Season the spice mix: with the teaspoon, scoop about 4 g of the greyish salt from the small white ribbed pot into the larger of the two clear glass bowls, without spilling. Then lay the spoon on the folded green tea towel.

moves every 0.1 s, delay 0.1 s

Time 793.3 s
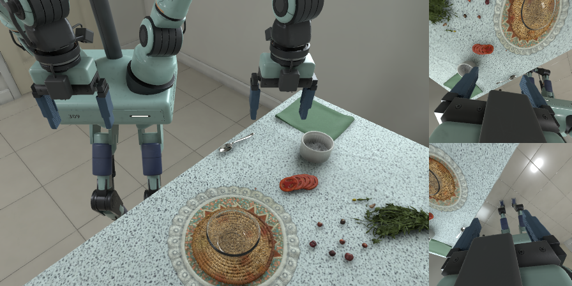C542 R436598370500600500400500498094e380538419 L534602384500600500400500498094e496531447

hold
L500501501500499500500
L500502503500496500492
L498507508500488500500
L497513515500478500492
L495520522500468500500
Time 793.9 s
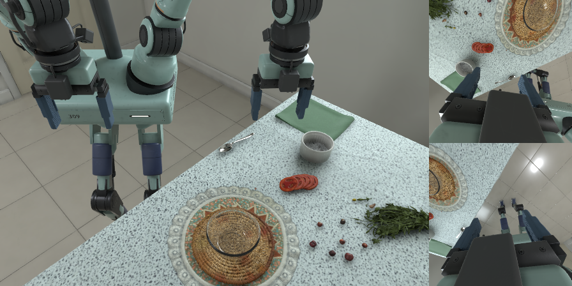C542 R436598370500600500400500498094e380538419 L534604385500600500400500491078e496530448

L494524528500461500492
L493526531500457500500
L493527532500455500492
L493528532500454500500
L493528532500454500494
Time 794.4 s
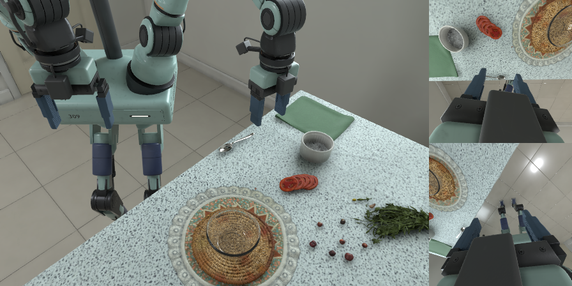C542 R436598370500600500400500498094e380538419 L531614397500600500421500439062e494527455

L493528531500454500500
L493527531500454500494
L493527532500454500500
L493527532500454500494
L493528532500454500500
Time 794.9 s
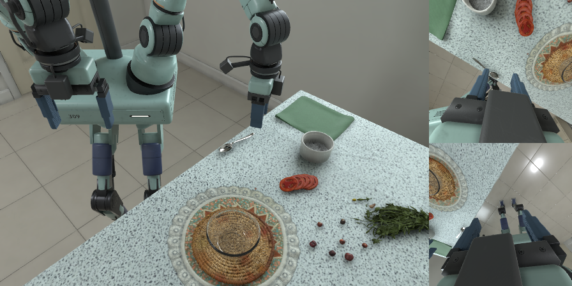C542 R436598370500600500400500498094e380538419 L528625410500600500475500403044e492525460

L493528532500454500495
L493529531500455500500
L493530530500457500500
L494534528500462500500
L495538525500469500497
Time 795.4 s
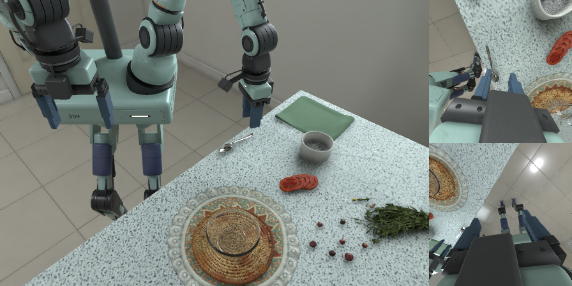C542 R436598370500600500400500498094e380538419 L525637423500600500537500407039e491524462

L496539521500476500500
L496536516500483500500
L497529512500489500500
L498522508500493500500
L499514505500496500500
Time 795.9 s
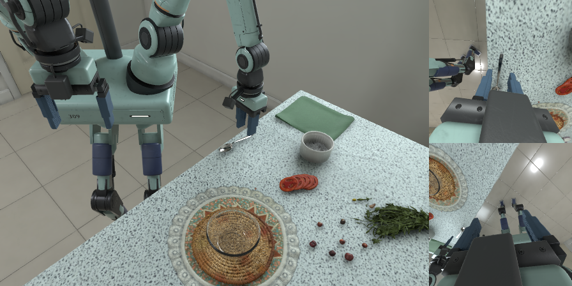C542 R436598370500600500400500498094e380538419 L523652430500600500563500422036e496528456

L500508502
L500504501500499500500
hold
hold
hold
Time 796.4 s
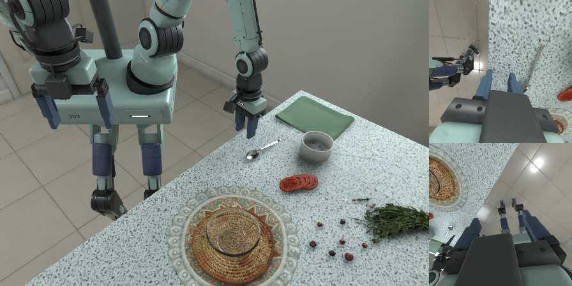C542 R436598370500600500400500499094e380538419 L523655431500600500565500424036e498529454

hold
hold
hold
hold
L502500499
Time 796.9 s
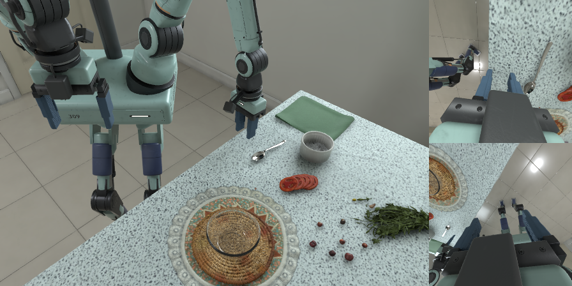C542 R436598370500600500400500498094e380538419 L523655431500600500565500424036e498529454

L506500498
L518500493
L530500489
L540500485500501500500
L544500483
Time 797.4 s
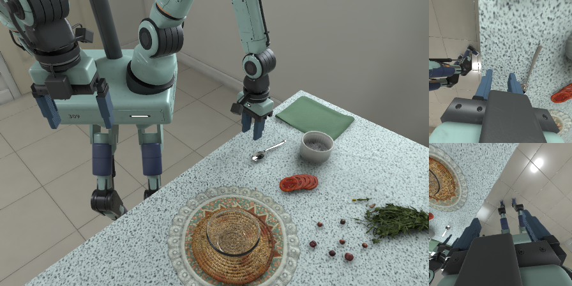C542 R436598370500600500400500499094e380538419 L530655429500600500565500424036e500531453

L541500484
L535500486
L526500490
L518500493
L511500496
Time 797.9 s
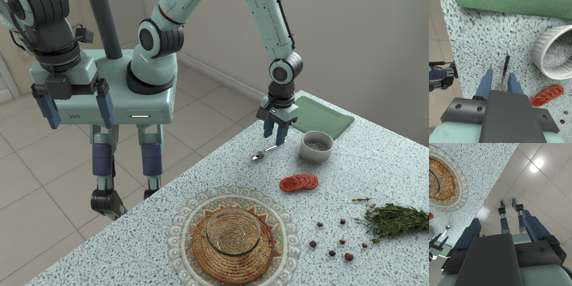C542 R436598370500600500400500498094e380538419 L544655423500600500564500423036e506536448

L506500498
L503500499
hold
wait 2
L500502500500501500497
L500504500
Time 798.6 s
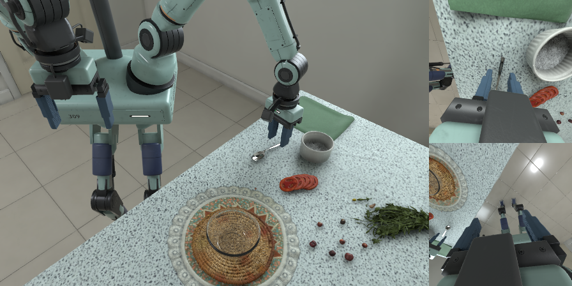C542 R436598370500600500400500499094e380538419 L547655422500600500564500423036e507538447

L500510500500501500493
L500514500500501500491
L500516500
L500514500
L500509500
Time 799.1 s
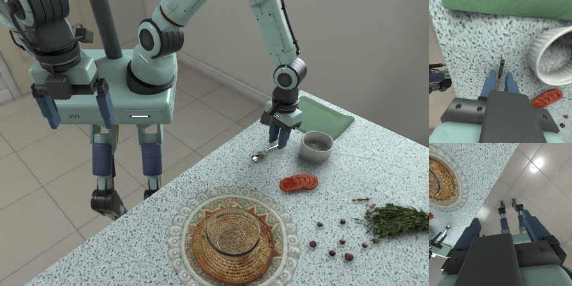C542 R436598370500600500400500498094e380538419 L547659422500600500563500423024e509540445

L500505500
hold
hold
L500503500500500500476
hold
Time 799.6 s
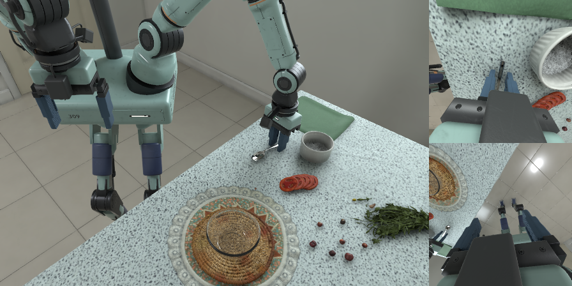C542 R436598370500600500400500499094e380538419 L547661422500600500563500422024e510541444

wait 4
L500499500
L500494500
L502481499500500499500
L507468497499501497500
L523462490496503490500
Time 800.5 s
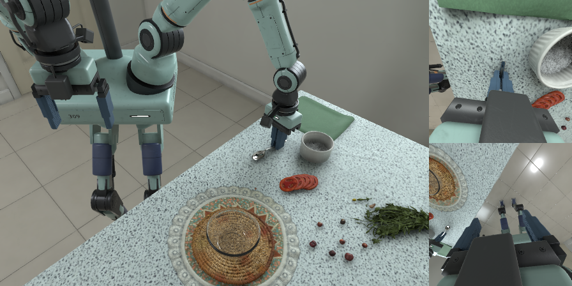C542 R436598370500600500400500498094e380538419 L547659422500600500563500422007e509540445

L540463484492504483500
L554467477490506477500
L562469474488508473500
L565472473489511471500
L565473474490513469500
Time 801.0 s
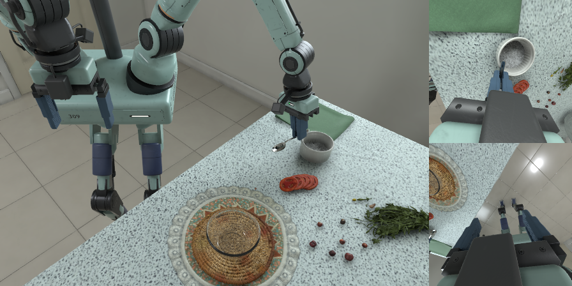C542 R436598370500600500400500498094e380538419 L562645416523597490556478420007e504535449

L563475476492516468500
L559476476494519468500
L554478478497521468500
L548478478499523468500e510513488
L540479479501524469500
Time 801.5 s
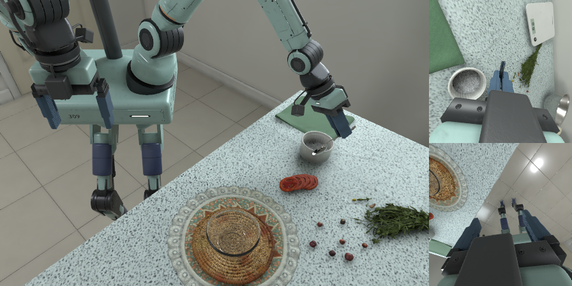C542 R436598370500600500400500498094e380538419 L588634406557577470520452415007e507537448

L532479479503526470500
L525481479505526470500
L520482480506526471500
L513484480507527472500
L506486481508527473500
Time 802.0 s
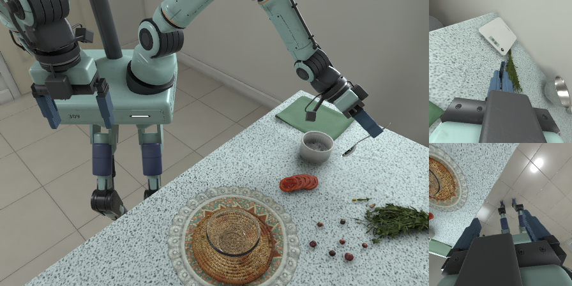C542 R436598370500600500400500498094e380538419 L602626397570550450468459415007e511543443

L500488482509528473500
L496491482509528474500
L491493484510528475500
L486496485510529475500
L481497488510529476500
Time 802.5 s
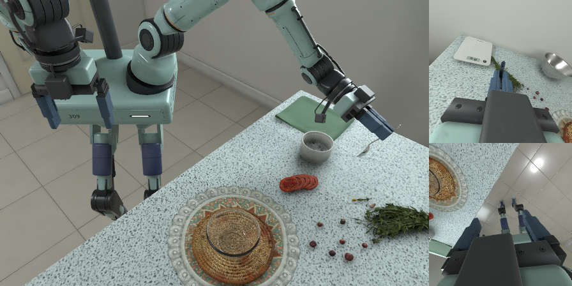C542 R436598370500600500400500499094e380538419 L602621389561533428427489433007e515548441

L477500490511530477500
L474501493511530477500
L472504496511530478500
L469506500510531479500
L466508504510532480500
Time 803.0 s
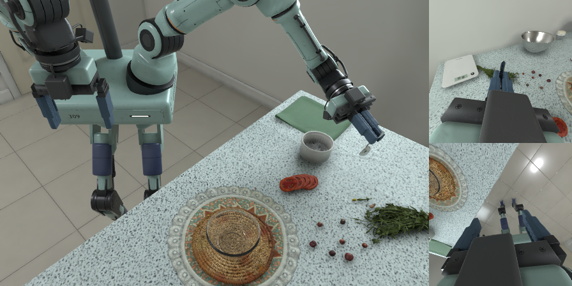C542 R436598370500600500400500498094e380538419 L593621385537529412408526470007e518551441

L463510509510533481500
L461512512510533482500
L461512518510534482500
L461514523510534484500
L460514531509535486500
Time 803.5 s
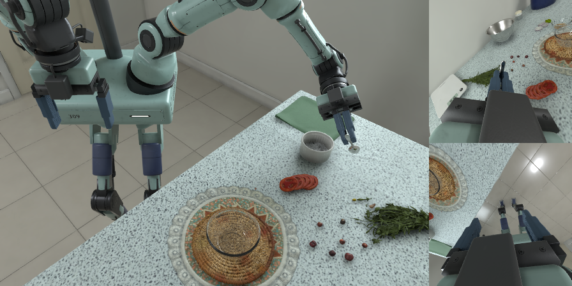C542 R436598370500600500400500498094e380538419 L578625389503537407416552517007e520554441

L458514537509536488500
L458513541508537490500
L461512543508535491500
L468510538507530493500
L476508531505524495500
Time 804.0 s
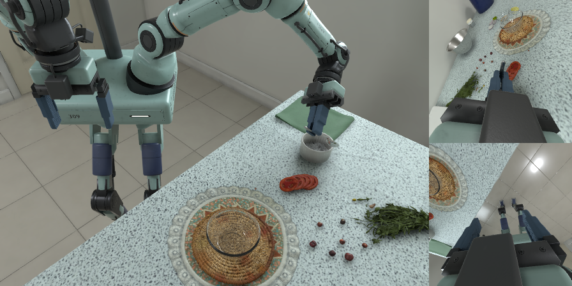C542 R436598370500600500400500498094e380538419 L561631403466550420447560560007e522555443

L485505520504516497500
L492503511502509498500
L496501505501504499500
hold
hold
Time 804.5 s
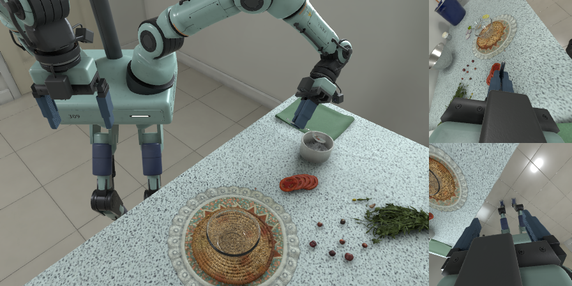C542 R436598370500600500400500498094e380538419 L554633412452556433465558573007e522556443

hold
L501502499498499501500
L501505498496497502500
L502510497491493503500
L503515496487489504500
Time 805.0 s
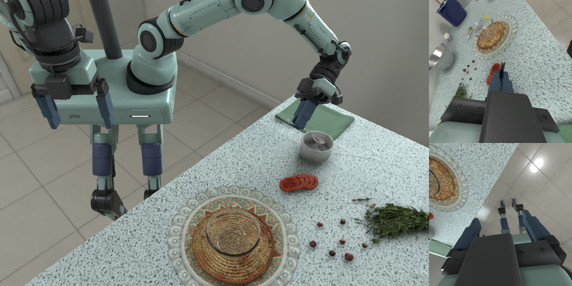C542 R436598370500600500400500498094e380538419 L554634412452554431464560572007e523557443

L504518496484487505500
L505520495485487505500
L506518494488489504500
L506517493493490501500
L508514493496488497500
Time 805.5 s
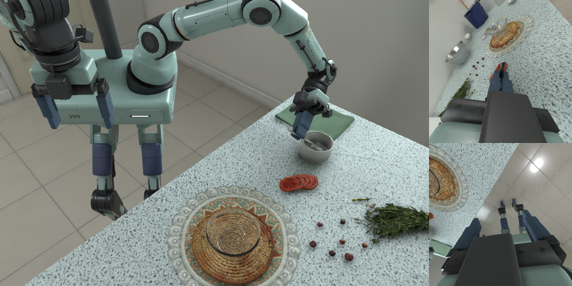C542 R436598370500600500400500498094e380538419 L556641409462536415449569552007e528565445

L509512493499484492500
L511509496502482490500
L510507499504481490500
L509504503505481495500
L509501505505481501500
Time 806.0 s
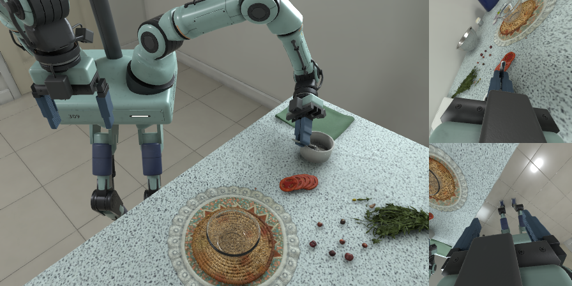C542 R436598370500600500400500498094e380538419 L560645408486539409447574540007e527563444

L508498506505482506500
L506497506506483508500
L502499505507484506500
L498502504509485503500
L495503503511487502500
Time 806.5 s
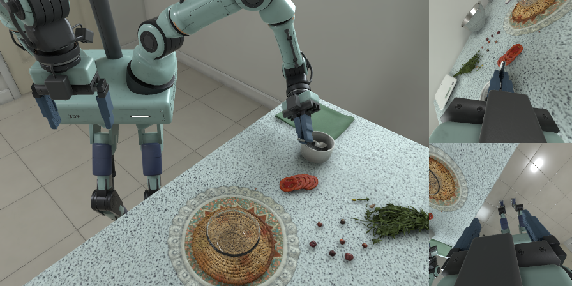C542 R436598370500600500400500499094e380538419 L562645410506547412433568531007e523555445

L493503502512489504500
L494502500514495508500
L495501499515501512500
L497501498516506514500
L499500499517508515500
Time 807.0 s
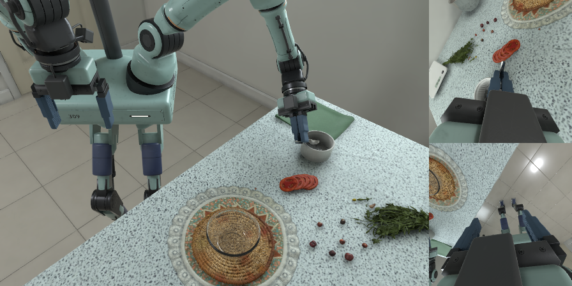C542 R436598370500600500400500498094e380538419 L560646410508563423424554536007e516547445

L499500499518510515500
L498501499518510514500
L498501498519510513500
L497502497520508511500
L498502495522506507500
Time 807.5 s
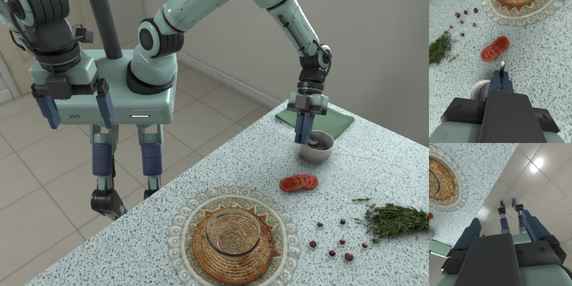C542 R436598370500600500400500498094e380538419 L559646409484580441422527557007e515547442

L497504494524505502500
L497504494524504498500
L496505495524504495500
L497506496523503492500e478500475
L497507496522502489500
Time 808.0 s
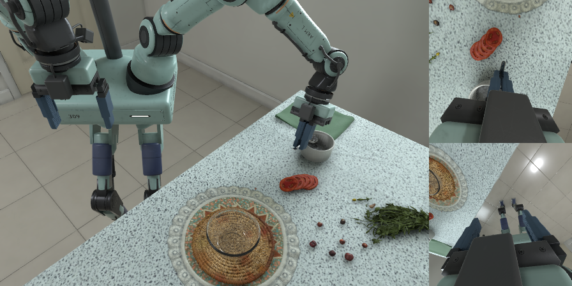C542 R436598370500600500400500499094e380538419 L558648407480594472426504567007e511548434

L498508497521501486500
L499509498519500484500
L500508499518500482500e468504470
L501506499518500482500e465508468
L501502498518500483500e464511468
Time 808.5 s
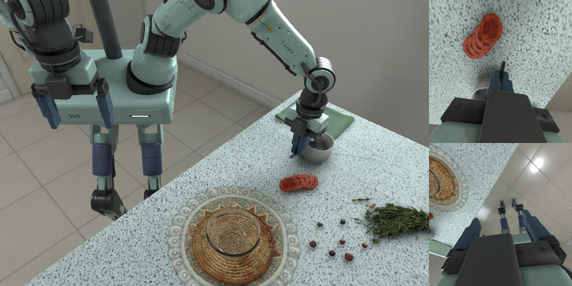C542 R436598370500600500400500499094e380538419 L557651406500600500427500568007e500549423

L500496495515501485500
L492487488507502492500
L483478480499504500500
L473475470494504506500
L466478463492505507500
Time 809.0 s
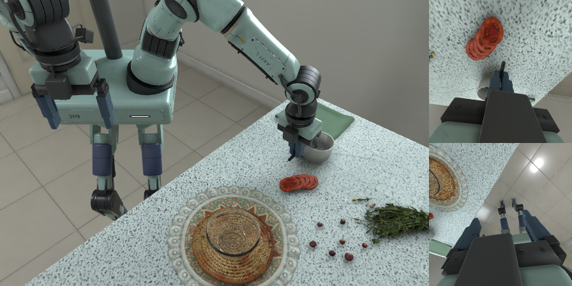C542 R436598370500600500400500498094e380538419 L555647402513598513429501570007e488550415

L461484456494505506500
L457489452496505504500
L456492449497505502500
L455494448497505501500
L455495448498505501500e477503490
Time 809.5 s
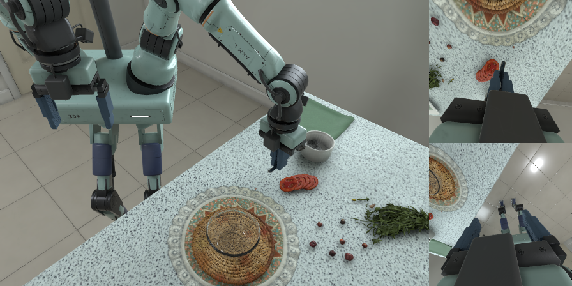C542 R436598370500600500400500498094e380538419 L538641383508600505434502575007e480545415

L455495448498505501500
L455495448498505501500
L455496449498505500500
L455498449498505500500
L455500449499505499500
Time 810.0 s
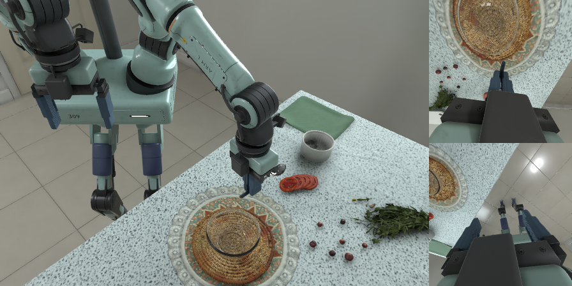C542 R436598370500600500400500499094e380538419 L520639362507600501439503580007e470548410

L455504448500505498500
L456507449500505497500
L457509450501505497500
L459509452501505497500e490534482
L465508459e497531485
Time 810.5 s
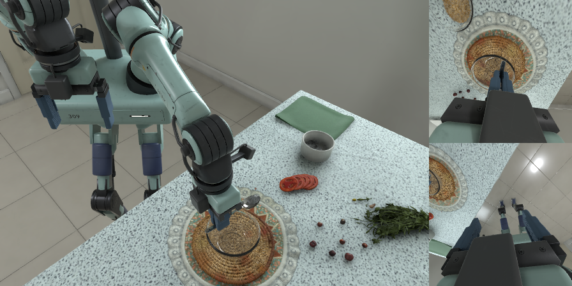C542 R436598370500600500400500499094e380538419 L502641340511599501446505584007e461559403

L473506468500503498500e499527488
L483504479e497520492
L490502488e496514495
Le497507498
hold
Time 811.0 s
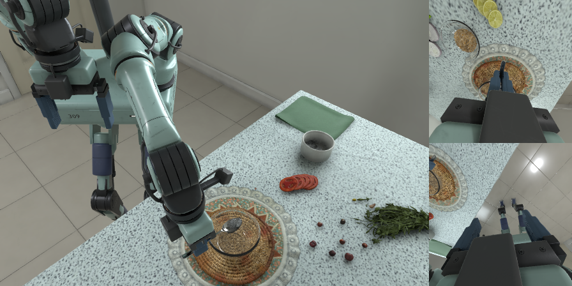C542 R436598370500600500400500499094e380538419 L493643330513599501448506585007e459569397

hold
hold
hold
L500499500499500500500
L500498499497500502500
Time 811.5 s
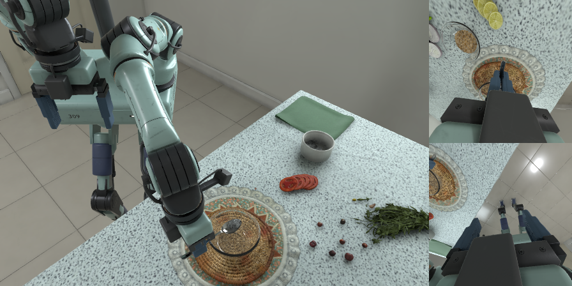C542 R436598370500600500400500498094e380538419 L493643329513599501448506586007e459570397

L498495499493501506500
L496492498488501510500
L496489498484501514500e508465517
L497486499481501517500e513463520
L498485500479502518500
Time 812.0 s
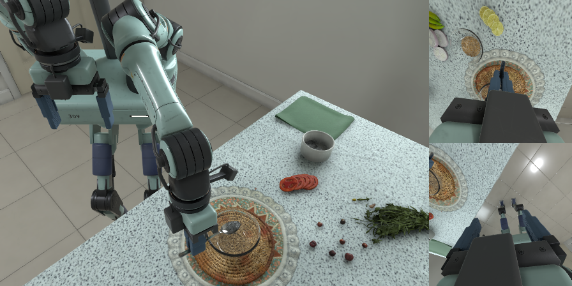C542 R436598370500600500400500498094e380538419 L492640329501599487448512585007e460563400

L499485501479502519500
L500486503479501519500
L501487504479501519500
L503487506479501519500
L504487507478502518500
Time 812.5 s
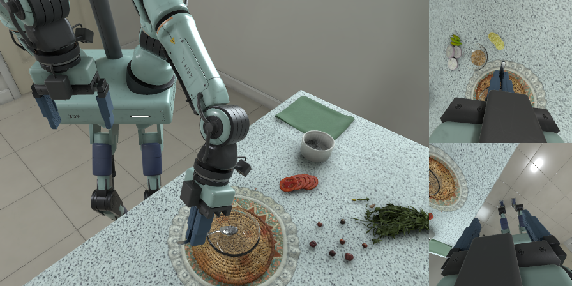C542 R436598370500600500400500498094e380538419 L491635329475587459445523581007e471549410

L505486508478501518500
L505486509477501517500
L506486510477501516500
L507487511476501516500
L509488512476500516500
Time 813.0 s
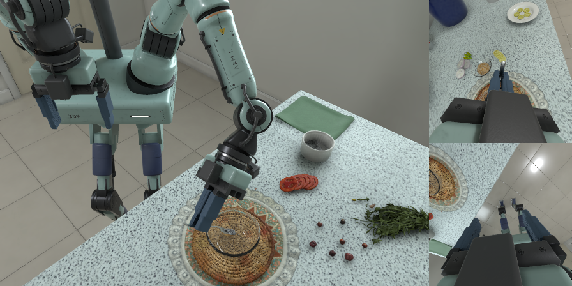C542 R436598370500600500400500498094e380538419 L493630333455562435440533573007e488545419

L510489513476500516500
L511489514476500516500
L511490515476500516500
L511492515478500515500
L511493514480499514500
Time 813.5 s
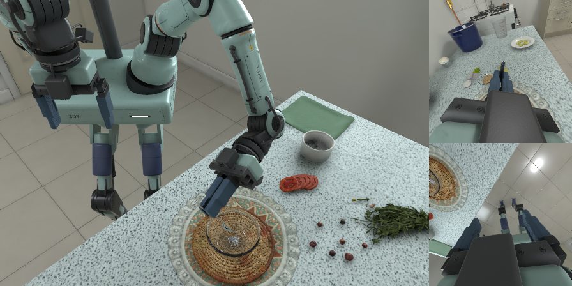C542 R436598370500600500400500498094e380538419 L497625339445525420431541560007e498550420

L508495510485499510500
L505497507491500506500
hold
L501500502498500501500
L500500500
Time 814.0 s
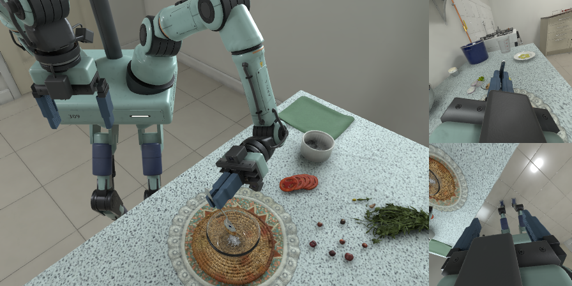C542 R436598370500600500400500498094e380538419 L500624342444505417426542553007e504557419

hold
hold
L501499499500499501500
L503497499500496504500
L507492498500489509500
L513487497500481515500
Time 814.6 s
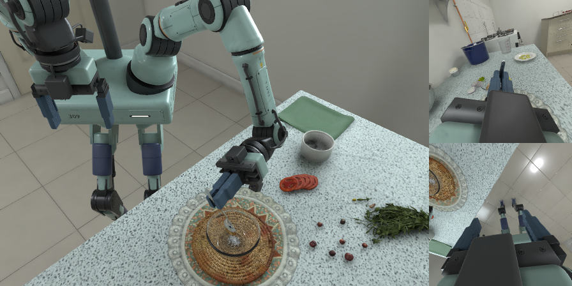C542 R436598370500600500400500498094e380538419 L500623342445504417425542551007e504557419

L520484500500475519500
L527484505499471522500
L538487516499470523500
L547491527499470523500
L556496538499470523500
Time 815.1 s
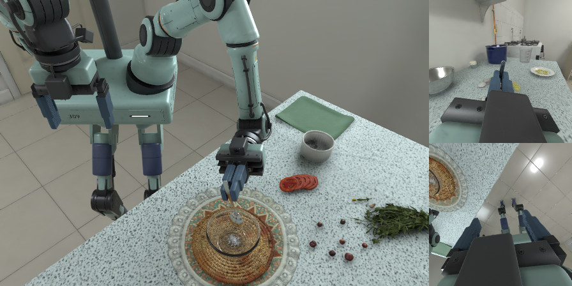C542 R436598370500600500400500498094e380538419 L509617343476493403404519522007e505553423

L560498545499470523500
L562501549499470523500
L561503550499469523500
L560506551499469524500
L558508551499469524500
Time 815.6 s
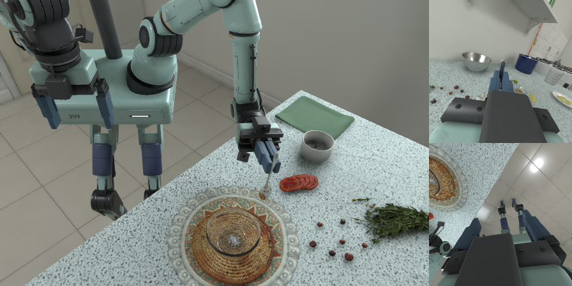C542 R436598370500600500400500499094e380538419 L533617361522491403403487480007e509549431

L556510552499469524500
L554511553499468524500
L552512554499468524500
L550513556499468524500
L548514557499468524500
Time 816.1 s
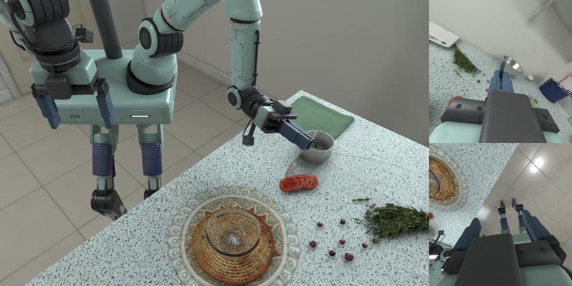C542 R436598370500600500400500498094e380538419 L556621383563505422431457442007e509544438

L547516558499468524500
L544516558499468525500
L542516558499468525500
L538516558499469524500
L534516555499470523500
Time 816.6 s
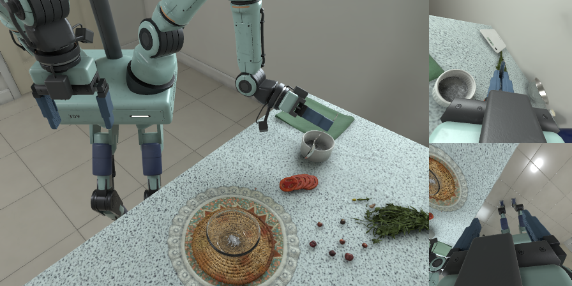C542 R436598370500600500400500498094e380538419 L575627406585530456481440422007e507538445

L528514548499474520500
L521510538499480516500
L513507524500487511500
L507504514500493506500
hold
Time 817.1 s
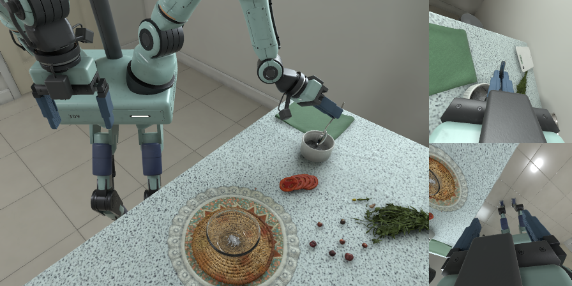C542 R436598370500600500400500498094e380538419 L586632425584552485525439424007e505535449

hold
L500500501500499500500
hold
L500500500
hold
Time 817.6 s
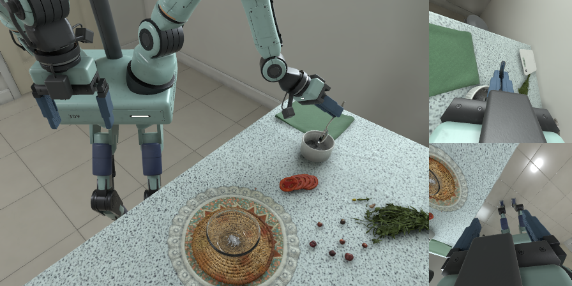C542 R436598370500600500400500498094e380538419 L587633427583554488529440425007e505535449

L501501500500501499500
L501503499498502498500
L501507499496504496500
L501510499494505495500
L500512499493507494500
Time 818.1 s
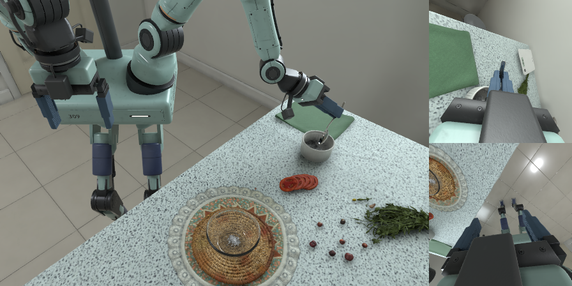C542 R436598370500600500400500498094e380538419 L587634427584552485525437426007e506536449

L500512499493507493500
L501515498492508492500
L501519496491509491500
L501521495491510492500
L500521495492510495500
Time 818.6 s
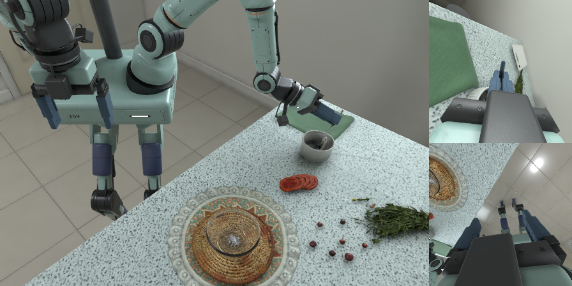C542 R436598370500600500400500498094e380538419 L587640426587540471510428431007e514544446

L497515494495511498500
L494509494499513500500
L492502494503516501500
L492499497507516501500
L494500500509516504500
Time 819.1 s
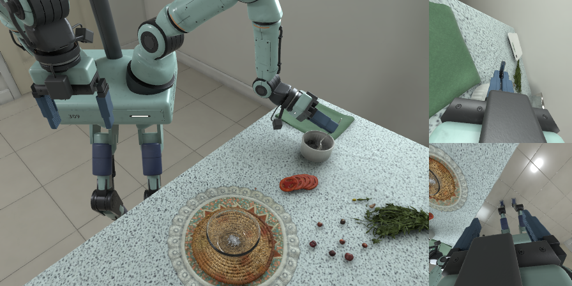C542 R436598370500600500400500499094e380538419 L586645423581536454496425434007e520551446

L496503502509515508500
L500504505510512511500
L501504506513510511500
L502502506516505509500
L502501505519500508500
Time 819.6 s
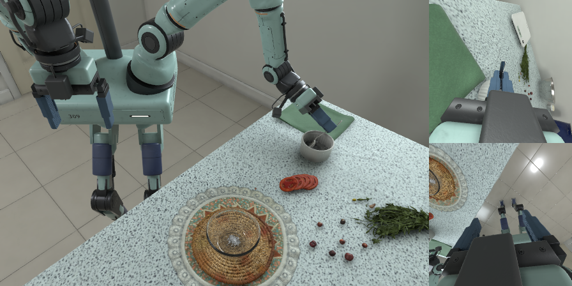C542 R436598370500600500400500498094e380538419 L585646424566553446491435425007e518546450

L503500504521495507500
L503500502522491507500
L502500502521491507500
L500500500517492507500
L500500501514493506500
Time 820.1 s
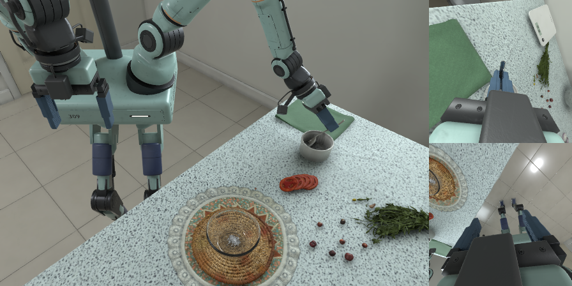C542 R436598370500600500400500498094e380538419 L586646426563572470503459409007e511540449

L500500501511494505500
L502501501512494506500
L503502500514494509500
L504501499514494511500
L504501498511495512500
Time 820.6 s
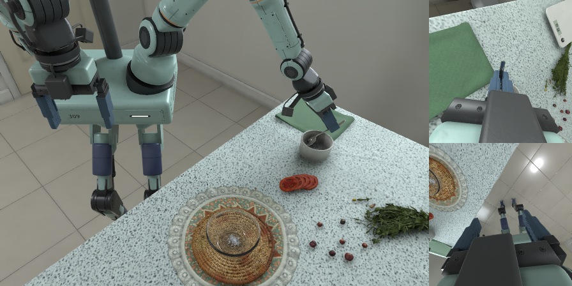C542 R436598370500600500400500499094e380538419 L587646426557582490515477404007e507540443

L504501499508497512500
L504502500506498512500
L504503501506498514500
L505504501506497517500
L505506501504497521500
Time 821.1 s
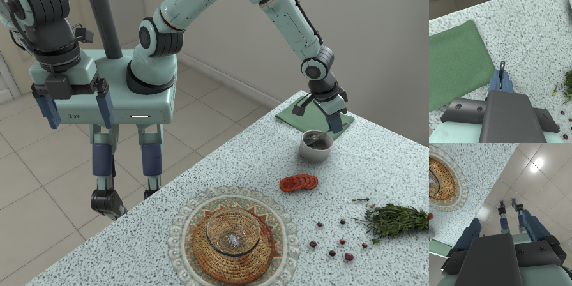C542 R436598370500600500400500499094e380538419 L588647426541591502522492403007e509543439

L504507501501498524500
L503508501498499525500
L501508500495500525500
L500508499494500525500
L500508498494500525500
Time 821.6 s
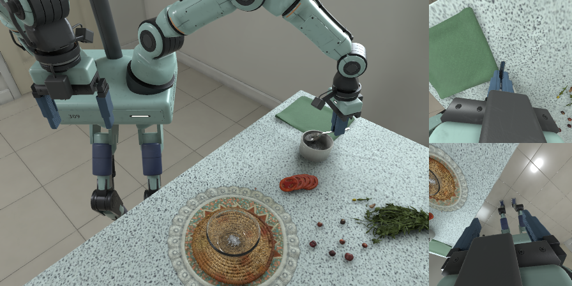C542 R436598370500600500400500498094e380538419 L590650426509600502525500403007e520554441

L500506498494500525500
L499504497493500525500
L495495493493500521500
L490482487494500516500
L482472477495500509500
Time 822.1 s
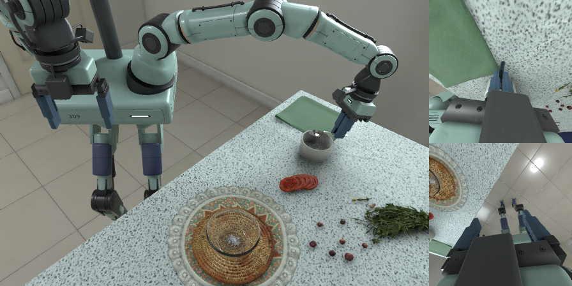C542 R436598370500600500400500499094e380538419 L589651424476597493526499403007e533574445

L475469466496500503500
L468475457497500500500
L464484451498500498500
L460492448498500498500
L459496445497500498500
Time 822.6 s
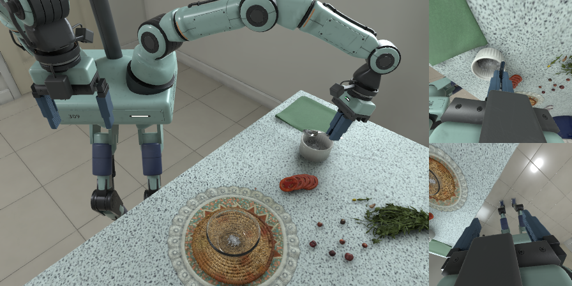C542 R436598370500600500400500498094e380538419 L578642409472595488526496403007e528566442

L458497444497500498500
L458498444497500498500
L458498444497500498500
L458499445497499498500
L458499444497499497500
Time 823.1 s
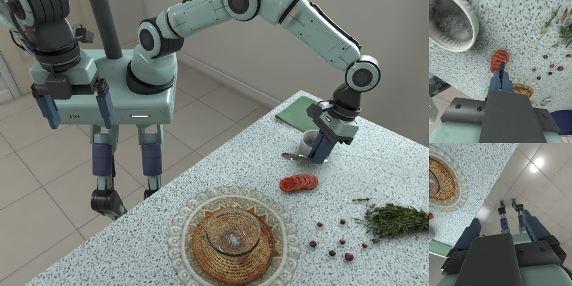C542 R436598370500600500400500499094e380538419 L561641386475596485526491404007e519557434

L458500444497499497500
L458501444497500498500
L458502444497500498500
L458502445497500498500
L459502446497500498500
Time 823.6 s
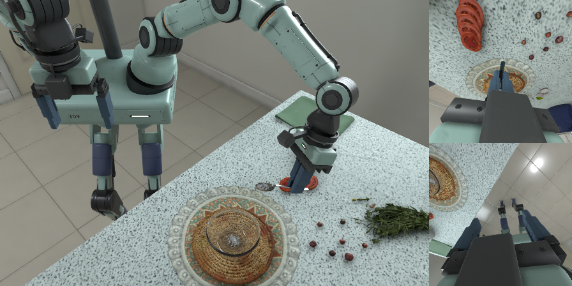C542 R436598370500600500400500499094e380538419 L544641363478596481526487404007e511556426

L463502452498500498500
L469503459498500498500
L478502471
L487501482
hold
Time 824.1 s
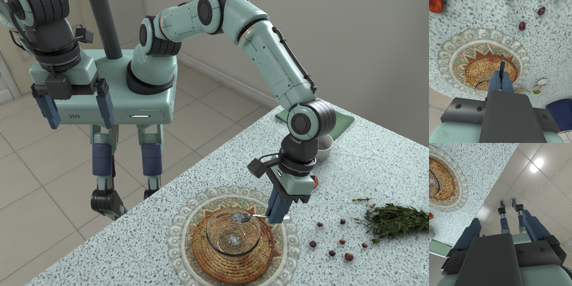C542 R436598370500600500400500498094e380538419 L531642345481596478526483405007e504559417

L498500496
hold
hold
hold
hold
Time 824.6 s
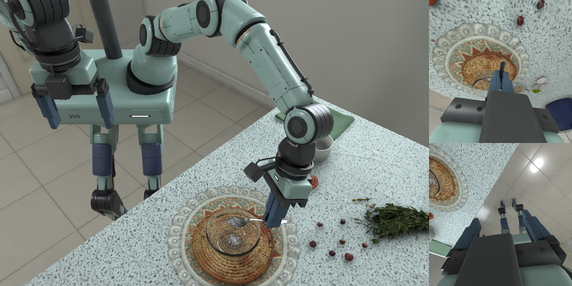C542 R436598370500600500400500499094e380538419 L530642344481596478526483405007e503560416

L500500500499500499500
L501500499498501497500
L502499497494503492500
L504498494490505486500
L504498492487507481500
L504497491485508478500
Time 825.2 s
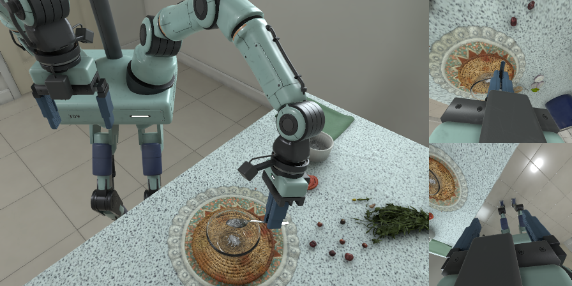C542 R436598370500600500400500498094e380538419 L531642342490595472520474406007e502557418

L503496491484509477500
L502495492484509477500
L501495493483509477500
L499494494482509477500
L498493495480509479500
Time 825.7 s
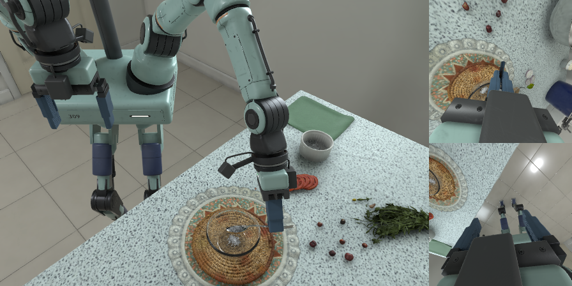C542 R436598370500600500400500498094e380538419 L532640339515586451496451413007e497547423

L498491496479508481500
L499489497477508483500
L499488498476508484500
L498488499475508484500
L497489500475508485500e511510498
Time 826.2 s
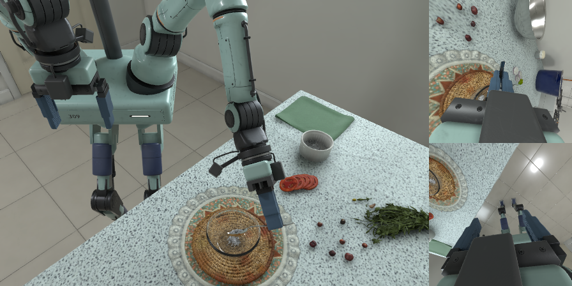C542 R436598370500600500400500499094e380538419 L531637338528561425471431433007e499544427

L496490501475509486500
L496491502475510488500
L496491502474512491500
L496492502474513493500
L496493503475514495500
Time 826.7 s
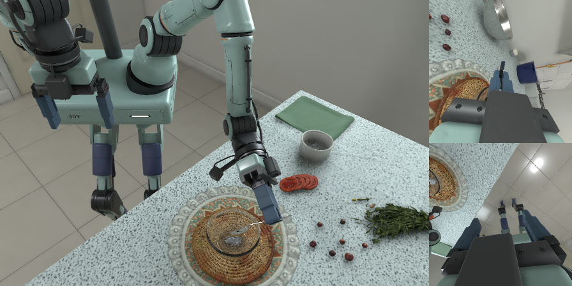C542 R436598370500600500400500498094e380538419 L530633338524526406450420466007e505550426

L496494503477513496500
L497496503483509497500
L498498502489506498500
L499499501
hold
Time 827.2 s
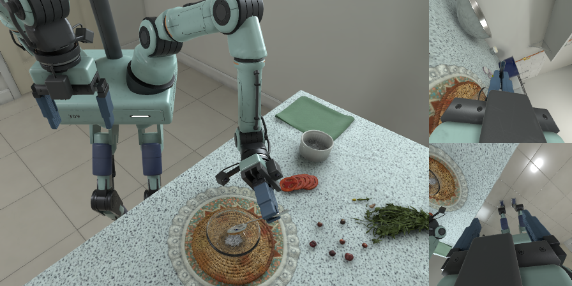C542 R436598370500600500400500498094e380538419 L529631339511499401443418494007e512561423

hold
hold
L501498499502500500500
L501497498505500500500
L503493497513500501500
L506492500522500502500
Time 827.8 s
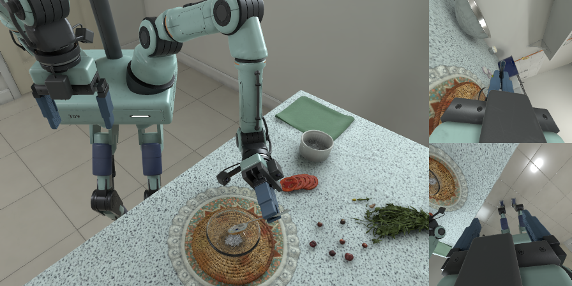C542 R436598370500600500400500498094e380538419 L529631339510500400443418494007e512561423

L512492510527500503500
L519495524529500503500
L526501539528500502500
L531505549526499502500
L533508554524499502500
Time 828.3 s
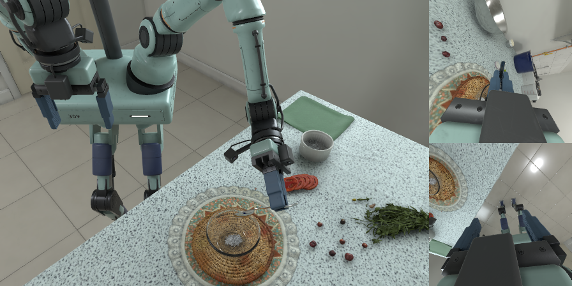C542 R436598370500600500400500499094e380538419 L534629345509534406446423467007e507545433

L534509557523499502500
L534511558522500502500
L533513559521500502500
L533514559520500502500
L532515560520500502500
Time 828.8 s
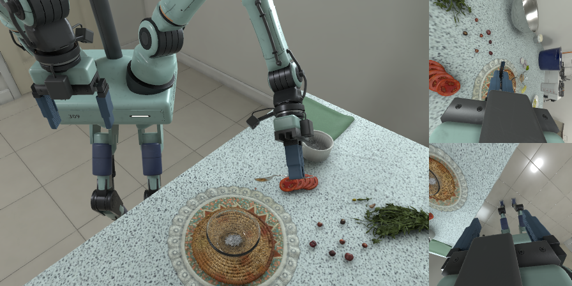C542 R436598370500600500400500498094e380538419 L547632368508562422448436443007e506538444

L533515560520500502500
L532515561520500502500
L532516562520500502500
L532516563519500502500
L532516563519500502500
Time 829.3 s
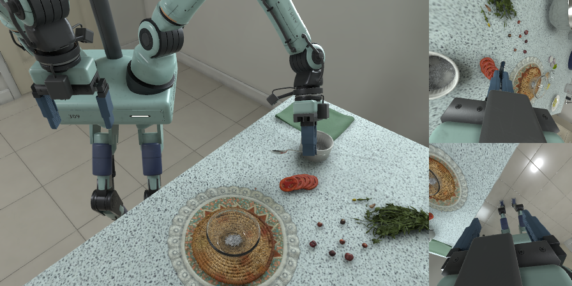C542 R436598370500600500400500498094e380538419 L561638393506582442450453428007e508538447

L532517563520500502500
L532516563520500502500
L532517564520500502500
L532516564519500502500
L531516564519500502500
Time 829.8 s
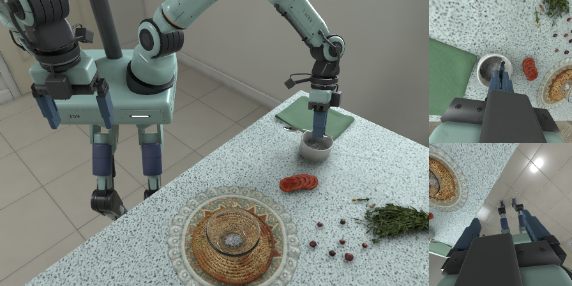C542 R436598370500600500400500498094e380538419 L574645419503594467451473417007e513544444

L531516564519500501500
L529517562518500501500
L526518554516500501500
L521520544513500501500
L514521529509500501500e515522501
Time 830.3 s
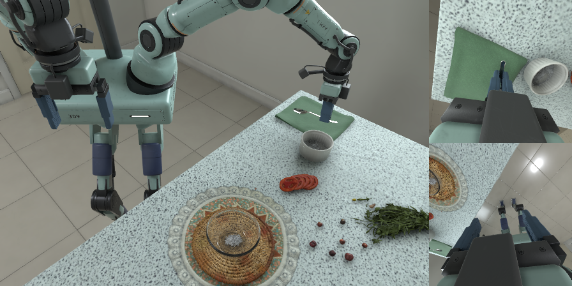C542 R436598370500600500400500499094e380538419 L586652444501600492451493413007e522555442

L507520516
L503515506
L500510501
L500505500
hold
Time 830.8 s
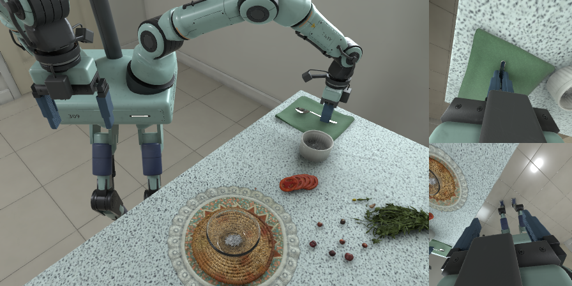C542 R436598370500600500400500499094e380537419 L590659452500600500451500413007e526562442

hold
hold
L500500500500500500519
hold
hold
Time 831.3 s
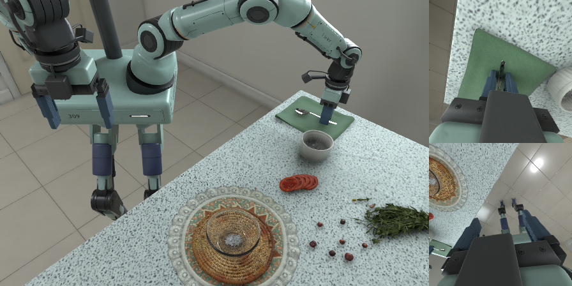C542 R436598370500600500400500498094e380538419 L590660452500600500451500413026e526562442

hold
L500498500
L500495500
L499485500500500500511
L497471500
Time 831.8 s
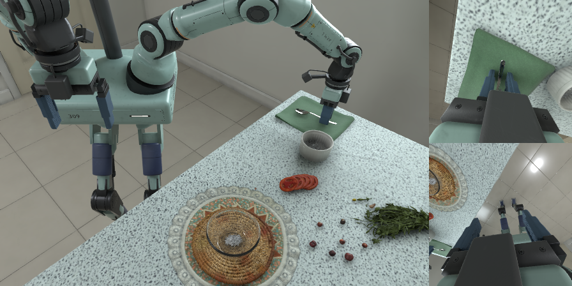C542 R436598370500600500400500498094e380538419 L590659452500600500451500413031e526562442

L493456501500500500523e482475498
L488444502
L484438503500500500520e472465498
L483438503e471466499
L485449503500500500504e476474499
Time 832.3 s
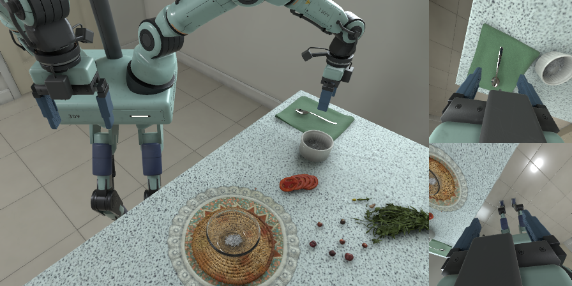C542 R436598370500600500400500498094e380538419 L586639453500600500451500413081e519552442

L490465502
L495481501
hold
hold
hold
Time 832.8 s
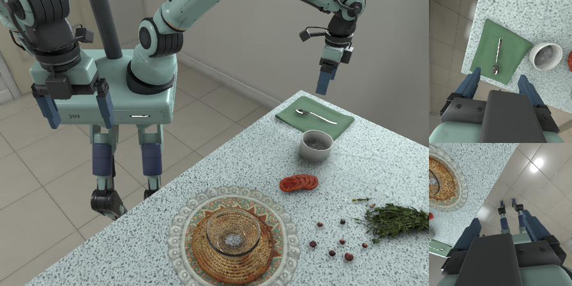C542 R436598370500600500400500498094e380538419 L582627453500600500451500413085e512544442

hold
hold
L500500500
hold
hold
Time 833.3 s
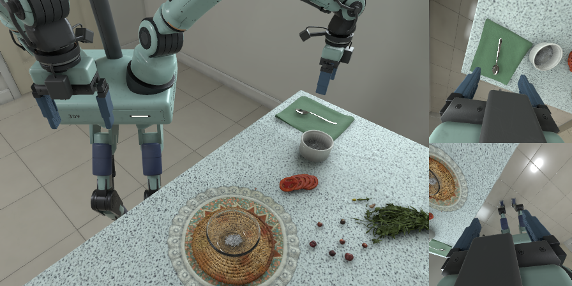C542 R436598370500600500400500498094e380538419 L582627453500600500451500413085e512544442

hold
hold
hold
hold
hold
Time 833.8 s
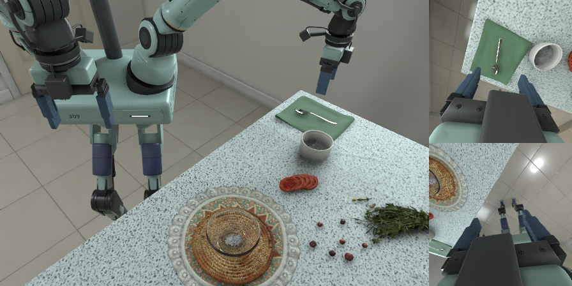C542 R436598370500600500400500499094e380538419 L582627453500600500451500413085e512544442

done
